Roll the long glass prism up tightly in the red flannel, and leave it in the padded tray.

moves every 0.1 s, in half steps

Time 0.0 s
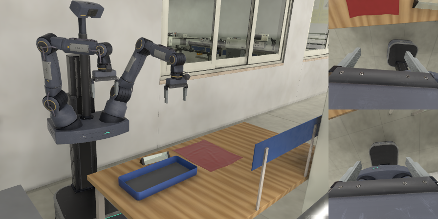C518 R427603602500600500414500448110e352543624 L518616632500600500415500448110e470549694

R498502501 L498500501
B502502501
B509507502
B517513505
B525519507
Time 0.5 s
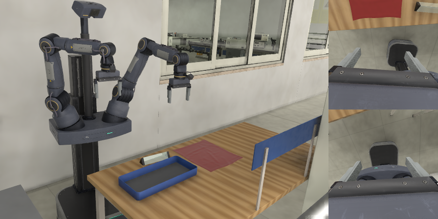C518 R433603601500600500415500447110e357543623 L524616632500600500415500447110e474549693

B533526510
B540531511
B545535513
B549538514
B551541515
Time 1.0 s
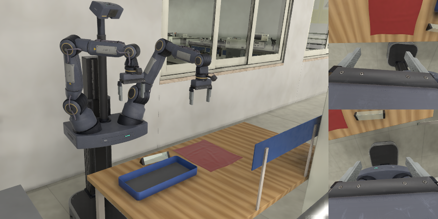C518 R466604593500600500418500443110e386543612 L555616628500600500418500443110e501549687

B551541515
B552541515
B551539515
B547537514
B543534513
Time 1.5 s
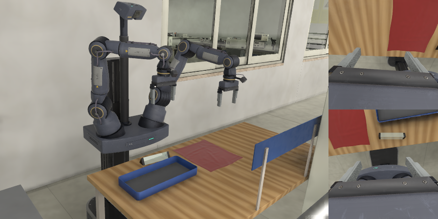C518 R504604586500600500421500439110e423543600 L591616626500600500421500439110e533549682

B537529511
B531524509
B522517506
R492500501 B515511504
B507505502
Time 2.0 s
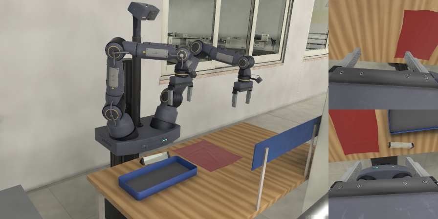C518 R522603583500600500422500437110e443543595 L608616626500600500423500437110e551549680

hold
hold
hold
hold
hold
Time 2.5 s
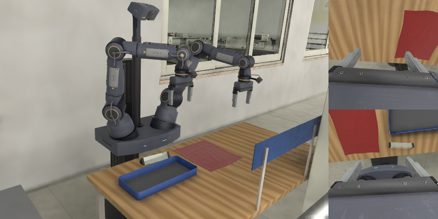C518 R522603583500600500423500437110e444543595 L608616626500600500423500437110e552549680

hold
hold
R488512496500492500460 L480510493500508500460
R478526490500482500460 L461522484500520500460
R462546481500470500460 L431536470500536500460
R448564474500460500500 L405548460500548500500
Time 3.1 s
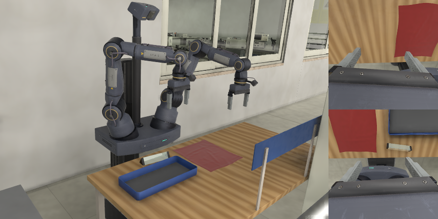C518 R518609581499600500431500427101e441543594 L600621622500600500414500449110e550548681

R440572471500454500460 L391556452500554500500
R439574469499450498466 L389558451500558500500
R439576469499448498500 L387560452500560500500
R440574471500450500500 L389558453498558501500
R440574471500450500500 L389560451498558501460
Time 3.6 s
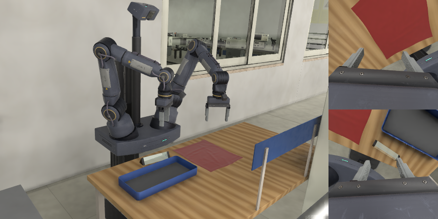C518 R501629573500600500472500404058e430544592 L570636609500600500400500501088e548548678

R440574471500450500500 L389560451500558500464
R440574471500450500500 L389558453500556500500
R439576469498450501500 L389560451498558501500
R439576469498450501500 L387562452499560503500
R440574471500450500500 L389560453501558502500
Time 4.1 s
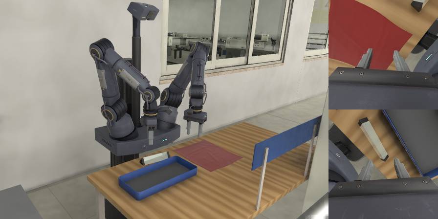C518 R485650564500600500519500402052e427545589 L540653596500600500416500554052e550551659

R443570472500452500500 L395556455500554500500
R445568473500454500500 L400554457498552501500
R459552480498464501500 L423542467498540501500
R476532489498478501500 L452526479498526501500
R488516496500488500500 L477512492
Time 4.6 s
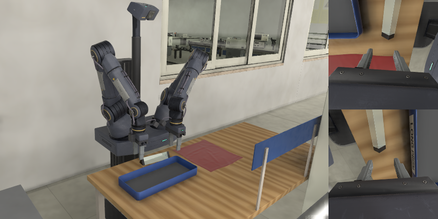C518 R473665558500600500552500415052e430547583 L517665585500600500445500584052e546558639

L496504500500502500500
L501502502500500500500
hold
hold
hold
L500502504
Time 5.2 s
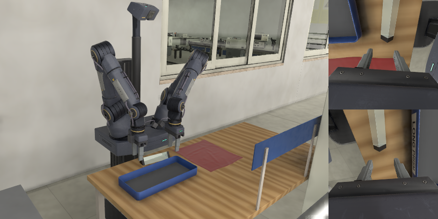C518 R472665558500600501554501416052e430547583 L516665585500600500446500584052e546558638

hold
hold
hold
R499522507497500499460 L495522504500500500460
R496542510497500499460 L492542508500500500460
R496548510500500500460 L492548508500500500460
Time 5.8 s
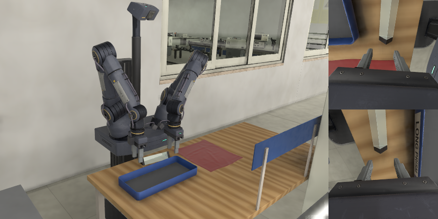C518 R472670559500600499554499416047e433548581 L515670586500600500446500584047e545560636

R496548510500500500460 L494546507500500500460
R499538507500500500467 L496538506500500500468
R499526503 L498526505
R498514501 L499514503
L501514502500500500500
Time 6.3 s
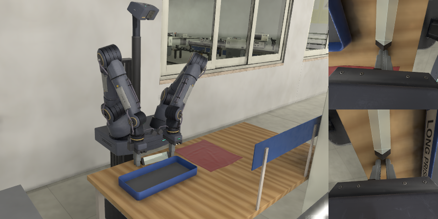C518 R472677560500600500554500416004e438550576 L514676587500600500446500584000e544562631

R500514500
hold
hold
hold
R505506502 L497506497
R511498506 L491500493
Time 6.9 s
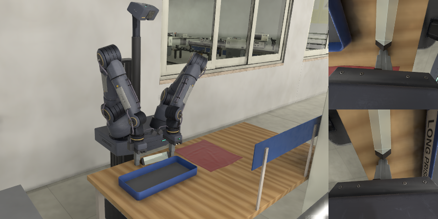C518 R472677560500600500554500416000e438550576 L514676587500600500446500584000e544562632

R515498509 L485498491
R513498510 L484498494
R511500511 L487498495
R510498509 L491498495
R510482509 L489482494
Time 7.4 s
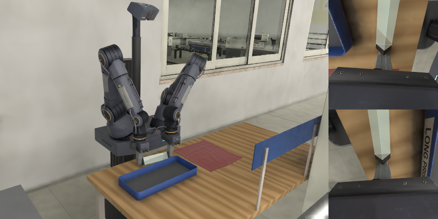C518 R474676561499600500553500415000e440550577 L512676585501600501446499584000e543562630

R511464506 L489464494
R514444507 L491442495
R524436510 L500434496
R554450514501498497500 L529448503
R588468519501496497500 L563468510497498503500
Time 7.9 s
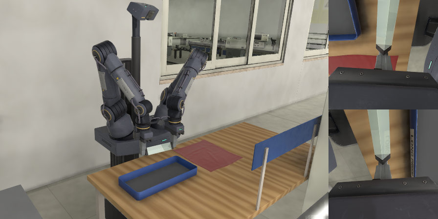C518 R480663562499600500554500416000e432546584 L518663587501600501446500584000e546557640

R611486523499494498500 L587486516497496503500
R624494526499494498500 L597494520498494501500
R628498526501494497500e591514490 L600496521498494501500
R624498526501494497500 L599498519498496501500
R626498527500494496500 L601498518498496501500
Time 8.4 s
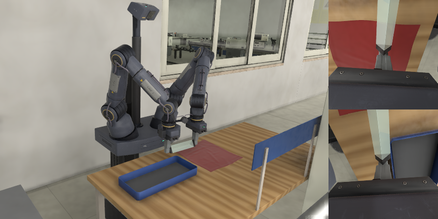C518 R511662567498600500558501418000e453550580 L547662593501600501441500581000e556556653

R626498527500494496500 L601498518498496501500
R625496528498494496500 L599498519498496501500
R627498529500494496500 L602498520498496501500
R621500530501494497500 L597500518498496501500
R616506527501494497500 L591506516498496501500
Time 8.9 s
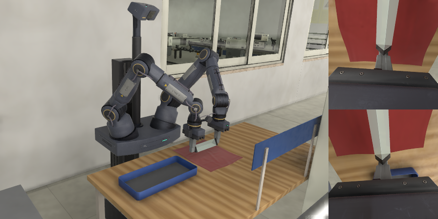C518 R541662572498600500562501421000e476559580 L577662600500600501438500578000e563559662

R590522523 L567524511498496501500
R562538519500496496500 L541540505
R532548515 L512548497
R515550511 L496550495
R508538510 L488538492
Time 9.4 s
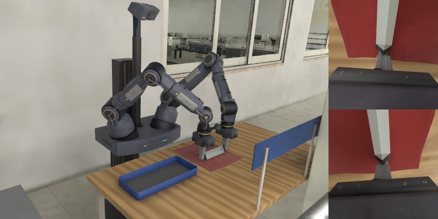C518 R551674573499600499563500422000e488569580 L586674602500600501437500577000e570564660

R506522510 L488524492
R508506510 L488508492
R508500510 L488502492
hold
hold
R502498504 L494498496
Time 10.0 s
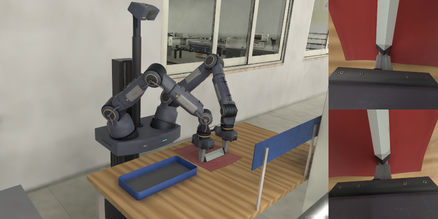C518 R551676573499600499563500422000e490570580 L586676602500600500437500577000e571566659

R495498498 L501498502
R490494491501502497500 L509494507500498500500
R488488481500510500500 L518490507500494500500
R500482474500534500500 L524482494500482500500
R514476466500560500500 L528474479500468500500
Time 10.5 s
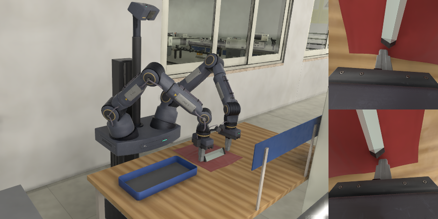C518 R551673569500600500548500412000e488569579 L591673601500600500429500571000e571566660

R524470459500578500500 L532470467500456500500
R529470455500590500528 L536470461500450500528
R529476460500594500500 L532478463500450500500
R527484465500592500500 L526486469499450498500
R524492470500588500500 L522490475499452498500e504512479
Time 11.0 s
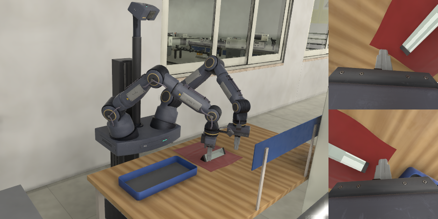C518 R559666558500600500466500406000e493572582 L600666592500600500405500532000e570568654

R520496474499582498500 L521492478500456500500
R514498481499560498500 L515498485500468500500
R508498488500536500500 L507500491499480498500
R502498495500518500500 L500500496500490500500
hold
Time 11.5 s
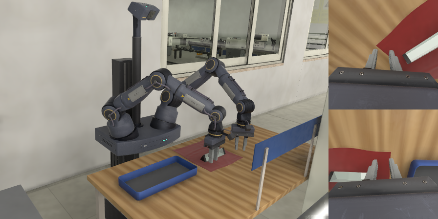C518 R562665554500600500432500427028e497575584 L603666589500600500400500510028e571570650

hold
R498502501
L498500501
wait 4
R496502500 L496500500
hold
R496500500
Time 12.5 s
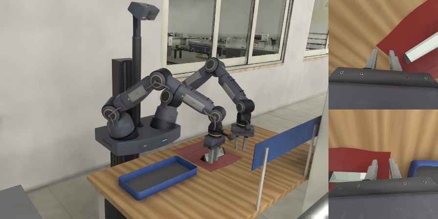C518 R562666554500600500432500427028e497575584 L603665589500600500400500510028e571570650

hold
hold
R498516501 L497516499
R497534499 L497534499
R497546499 L498546501
R497546499 L498546501
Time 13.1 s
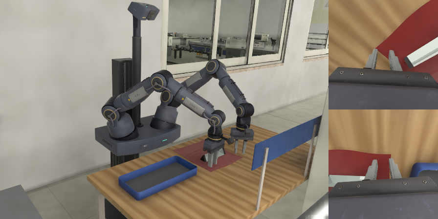C518 R562672554500600500432500427028e498578583 L603672589499600500400499510028e572572648

R496538500 L498536501
R496526500500500500472 L498524501499500498472
R499512503 L496512500
R502510506 L492510501
R504510509 L488510503
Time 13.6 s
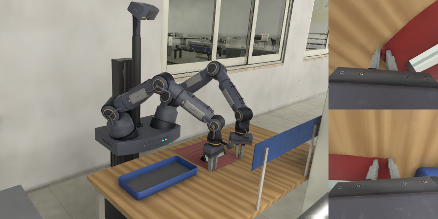C518 R562676554500600500432500427017e500580582 L602676588500600499400500510007e573574647

R504510509 L486510504
R504510509 L484510504
R504510509500500500500 L484510504
R501510508
L493510503
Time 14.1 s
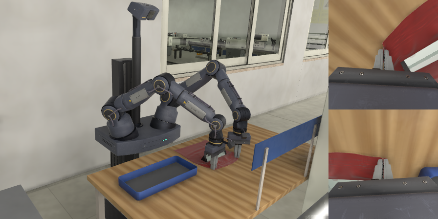C518 R564676556500600499432500427002e500581584 L600676589501600499400501510003e572573647

L493510503
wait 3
R502498504 L497498503
R500482506 L497484503
R494456516500498500500 L493464509500502500500
R482438525500490500500 L483448516500506500500
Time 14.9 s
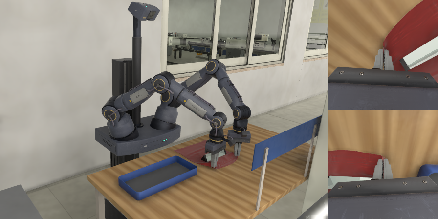C518 R564672557500600500432500426002e499578585 L599672590500600500401500510003e571570649

R479448528500460500500 L478458520500524500500
R480466526500428500500 L480472519500542500500
R479480526500414500500 L481482521503550501500
R477486527500414500500 L480486524502552499500
R476490530500414500500 L480492524500552500500
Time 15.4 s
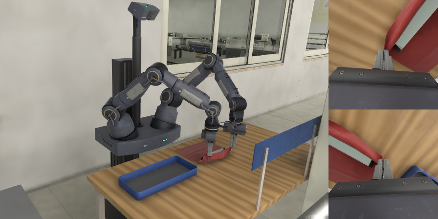C518 R559662565500600500488500401002e491569584 L594664595500600500411500545003e569565657

R474494531500412500500 L479496526500552500500
R474500531500414500500e480486493 L478498525500550500500
R475504528500416500500 L478502525500550500500
R477508527500414500500 L480506524500552500500
R478510525500414500500 L481508523500550500500
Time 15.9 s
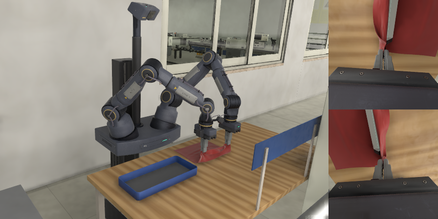C518 R553662573500600500565500424002e485565581 L589664602500600500443500582003e569562664

R481512521500412500500 L484506520500550500500
R485512515500414500500 L486506514500550500500
R490512513500412500500 L489508511500552500500
R491512510500414500500 L492510508502552499500
R492516508500414500500 L492512508500550500500
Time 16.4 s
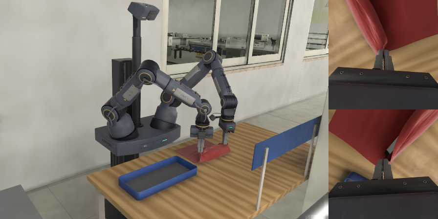C518 R549665577500600500600500496002e482567575 L586666606500600500488500599003e570563668

R494520507500422500500 L494514507500546500500
R495530504500452500500 L495522504500528500500
R496536502500484500518 L496528502500510500518
R498524501 L496520502
hold
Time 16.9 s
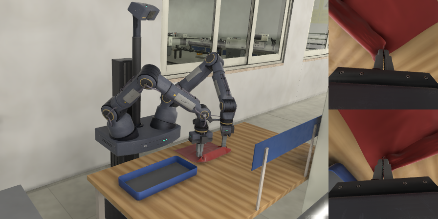C518 R549672578500600500594500533002e483571572 L585671607500600500510500599003e572565668

R498502501
hold
R498502501
R496500502 L497498499
R491488504 L496488506
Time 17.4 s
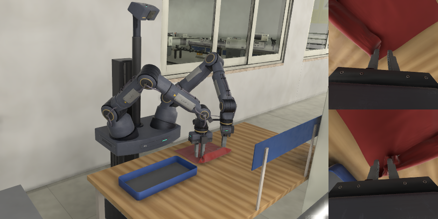C518 R549672578500600500595500533020e483571572 L585671607500600500510500599021e572565668

R483476511499502498508 L489478515499502498508
R463472531499510498500 L471472540499516498500
R445474549500522500500 L455474562500532500500
R432486559500532500500 L445486575500546500500
R429498562500536500500 L439500578500554500500
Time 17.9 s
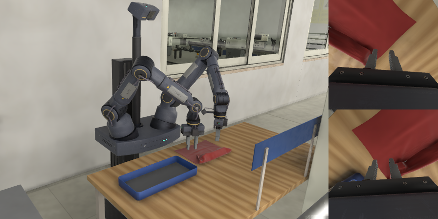C518 R538665588501600500598499518028e475561577 L577665619500600500532500595029e564557679

R429502562501536502500 L437506578501554502500
R434502560501534502500 L441506572501550502500
R448502546500526500500 L456504555500540500500
R465502530500518500500 L472502536502526499500
R484502513 L485502517
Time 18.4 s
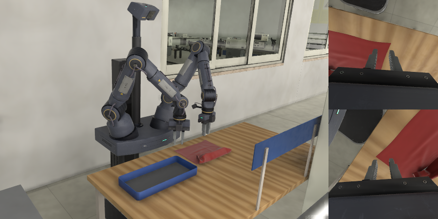C518 R523665602500600500600499491028e469553585 L564665636500600500567500574029e554551690

L495502504500502500500
R498502501
hold
R498504501 L498504501
R497516499 L497516499
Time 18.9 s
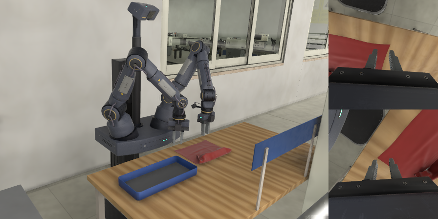C518 R522666602500600500600500490028e469553585 L564666636500600500568500574029e554551690

R498532496 L496530500
R498544494 L497542499
R498548494 L497548499
R497538497 L496540500
R497526499500500500472 L496526502500500500472
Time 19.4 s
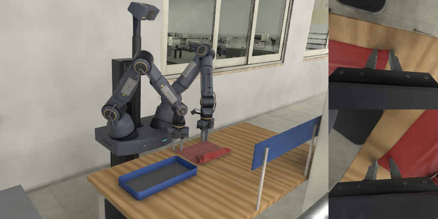C518 R522676601500600500600500490028e476557584 L563676636500600500568500574029e562556684

R501514502 L496512500
R504510500 L497510497
R509510501 L492510492
R513510499 L489510489
R508510499 L490510491
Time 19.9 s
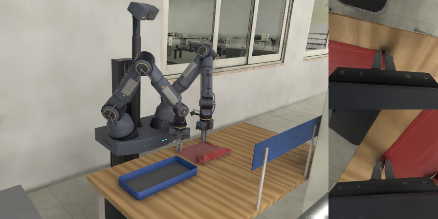C518 R525676601501600500600499490003e477558584 L562676635500600500568500574005e563556682

R504510498 L491510493
R504510498
R502510499 L495510498
hold
hold
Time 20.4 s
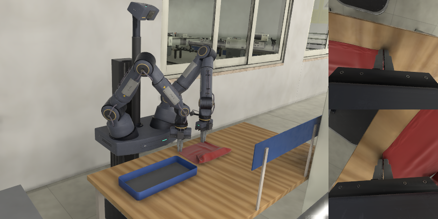C518 R526676601500600500600500490002e478559584 L561676634501600500568500574002e564557682

R500496500 L497496499
R503478497 L498478496
R508448492e467478503 L504444488
R514426486500502500500 L511416480500498500500
R525414472500512500500 L525404466500480500500
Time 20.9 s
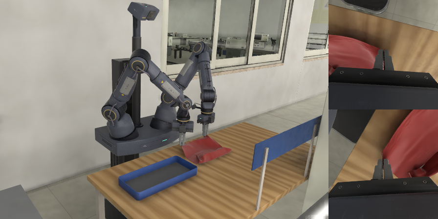C518 R529664598500600500599500488002e472555584 L564662630500600500566500576002e557552687

R533414460500526500500 L535406453500456500500
R536430452500538500500 L540424446500436500500
R541444448500548500500 L545438442500422500500
R541462448500550500500 L545460442500414500500
R541472448499554498500 L545472442500408500500
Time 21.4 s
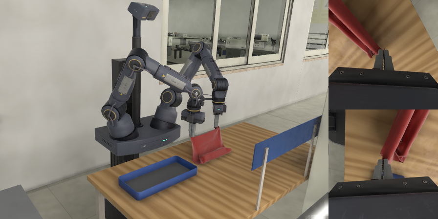C518 R540647584500600500587500450002e469554584 L575645615500600500503500600002e556552684

R541484448499554498500 L545482442500410500500
R545492447500556500500 L548490439499406498500
R544500445498554501500 L547502441501408497500
R542506445498552501500 L547508441499408498500e531528444
R542514445500554500500 L545516442499406498500
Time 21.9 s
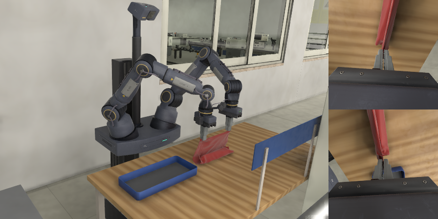C518 R553646569500600500550500413002e479560583 L589644598500600500425500566002e564558669

R541522448499554498500 L543524447500408500500
R535526453499554498500 L538528451500408500500
R531530461500554500500 L534534457499406498500
R531544461500554500500 L531550459499408498500
R531564461498552501500 L532570458499414498500
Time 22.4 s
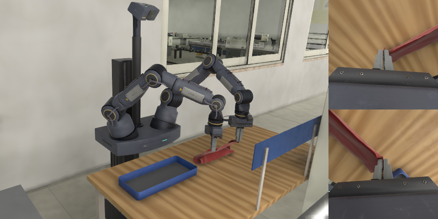C518 R563655557500600500500500400002e491571581 L599654585500600500401500484003e568566653

R524584468497532499500 L525590468500446500500
R514594481499512498500 L514600481500476500500
R504582494 L504584494
R496556502499500498520 L496556502499498498520
R495524504 L493526505
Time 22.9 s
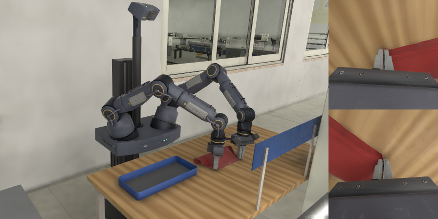C518 R565675554500600500490500400002e498582578 L602675582500600500406500467003e573576643

hold
R498502501
hold
hold
R498496501 L498498501
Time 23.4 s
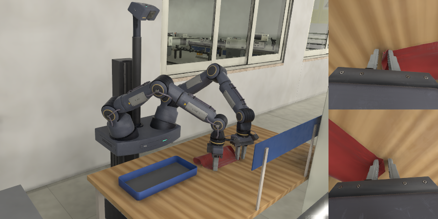C518 R565675554500600500490500400022e498583578 L602675582500600500406500467023e573577643

R498480501 L498482501
R495466504500498500478 L497464503500506500478
R483460516500480500500 L486458519500534500500
R473466529500458500500 L476466536500566500500
R464476539500444500500 L471476549500588500500
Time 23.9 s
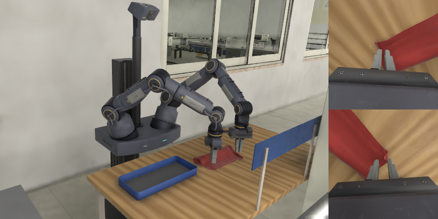C518 R562666558500600500511500401013e494576579 L599666587500600500400500500000e571571649

R458486546500436500500 L467486555500598500500
R458492546500434500500 L465492556500602500500
R461494540501440502500 L468492553500596500500
R469494530501454502500 L474494541500574500500
R479496522500470500500 L482496525500548500500
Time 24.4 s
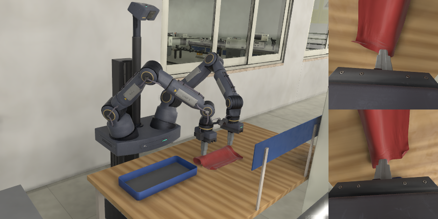C518 R552664568500600500560500420000e485567579 L591664600500600499432501573000e571565664

R489500511500484500500 L489500511500524500500
hold
hold
L498500501
R496504502 L496502502
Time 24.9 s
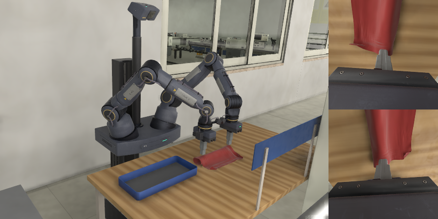C518 R552664569500600500563500423000e484566579 L591664601500600499437501578000e571564665

R495514504 L495514504
R493526505 L493528505e512512497
R492538508 L492538508
R492544508 L494540507500500500500
R493536505 L493536505
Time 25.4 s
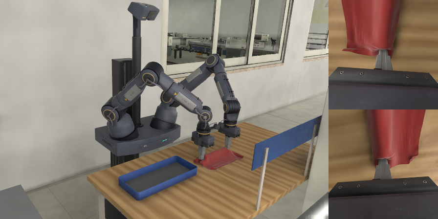C518 R550672571500600500563500423000e486568578 L590672603500600500437500578000e573567664

R497528503 L494528500
R502514506 L492514497
R506506508 L489506494
R508502510 L488502492
R508502510 L488500492
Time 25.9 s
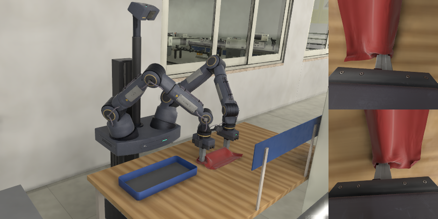C518 R552675572499600499563500422000e489570579 L588675601500600500437500577000e574568662

R508502508 L488500492
R508500510 L488498492
R509484511501500497500 L488482492
R506464510 L488462492
R506436510 L487436490498502501500
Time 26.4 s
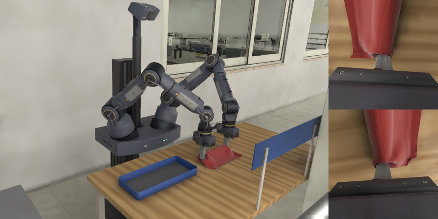C518 R552670572499600499563500422000e488569579 L588669601501600501437500577000e573567663

R504418509 L485418489
R493412503 L473414483
R478416494e456460510 L459418474
R450434480 L431436460
R428454467 L407454448
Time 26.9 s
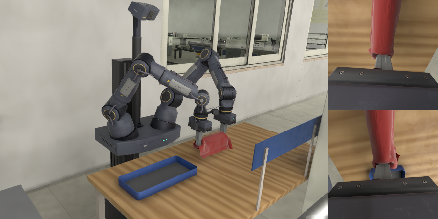C518 R543650567499600499562500422000e476559581 L579650596501600501437500577000e565559666

R414476460 L393476441499500503500
R408492456 L388490439
R407498454501496497500 L383498438496500502500
R407498454 L385500438496498502500
R408498456 L386500439
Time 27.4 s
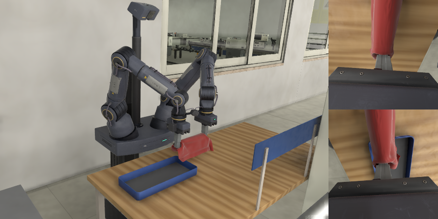C518 R516648552499600499563500423000e454552577 L552649582501600501435500576000e559558654

R405500455502498499500 L383498438
R407500454 L385498438
R407500454 L385498438e467518431
R408500456501496497500 L386498439497500503500
R405500455 L383498438
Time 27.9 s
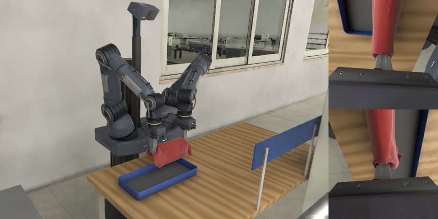C518 R488649538500600500564500423000e437549577 L524649567501600502435499576000e551562637

R407498454 L384498440
R416500459 L392498445496498502500
R437500470 L414498456
R463500485 L439498469
R489498500 L466496482
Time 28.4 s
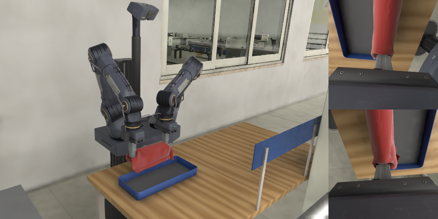C518 R469649527500600500564500424000e428549579 L504649557502600502434500575000e538566623

R503498507 L481496491
hold
hold
hold
hold
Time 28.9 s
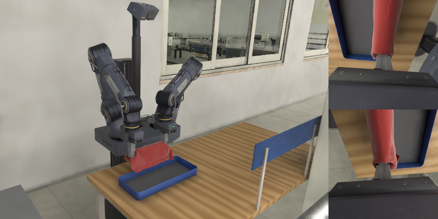C518 R469649527499600499564500424000e427549579 L504649557502600501434500575000e537567622

R512518512 L490514496497502503500
R514536514 L491534495
R519550505 L498546486497502503500
R527554493 L505550476
R537546480 L515544463
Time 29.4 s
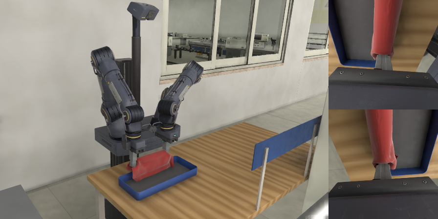C518 R471660524499600500564500424000e432552573 L507660554501600502435499576000e538571619

R543534473 L523532456
R547528472 L523526456
R547528472 L523524456
R545526473 L523522456
R543524473 L521522457
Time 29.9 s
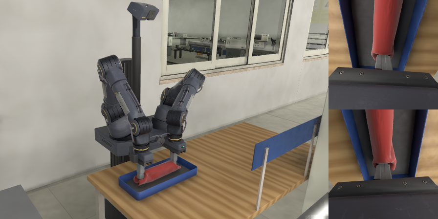C518 R480668514499600500564500424000e441559562 L516668543501600502435499576000e540580612

R540520477 L517518463
R538518482 L514514466
R529514492 L507512475
R520512502 L498510486
R516506506
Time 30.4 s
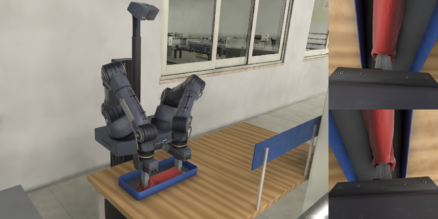C518 R485672508499600500564500424000e446565557 L520672538501600502435499576000e540587608

L491498493
hold
hold
hold
R508498508 L494498500
R503498503 L500496504
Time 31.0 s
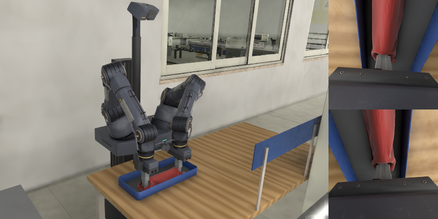C518 R485672508500600500565500424000e446565557 L520672538501600501435500576000e540587608

R497494497 L506492508
R488484492 L512484512
R483460490 L515460515
R479438491500502500540 L515438520500500500540
R468422502500500500540 L506422534500500500540e516454539
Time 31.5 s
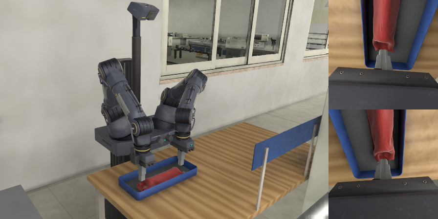C518 R481662506500600500565500424000e442562559 L523662542500600500435500576000e543581613

R456420514500500500540 L495422550500500500540
R447424522500500500540 L490424558500500500540
R445432523500500500540 L487432562500500500540
R458454520500500500540 L489454546500500500535
R473472513501500502540 L495472528
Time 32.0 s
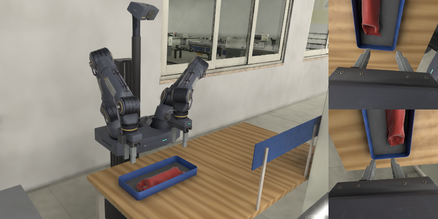C518 R468644511501600500565500424044e431553571 L521644555500600500435501576070e545567627

R488488507501500502533 L498488516
hold
hold
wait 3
R502500504 L503500503
hold
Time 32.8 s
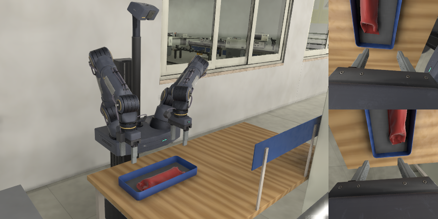C518 R467643511500600500565500424070e430552572 L521643556500600500435500576070e545565628

R502500504 L502502504
hold
hold
hold
hold
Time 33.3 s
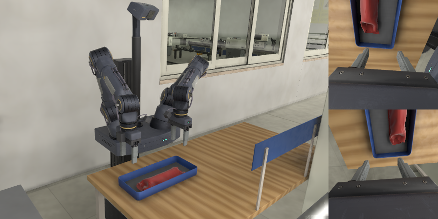C518 R467643511500600500565500424070e430552572 L521643556500600500435500576070e546565628

hold
hold
hold
hold
hold
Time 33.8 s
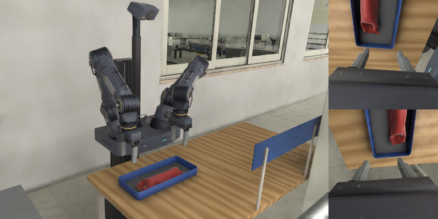C518 R467643511500600500565500424070e430552572 L521643556500600500435500576070e546565628

done
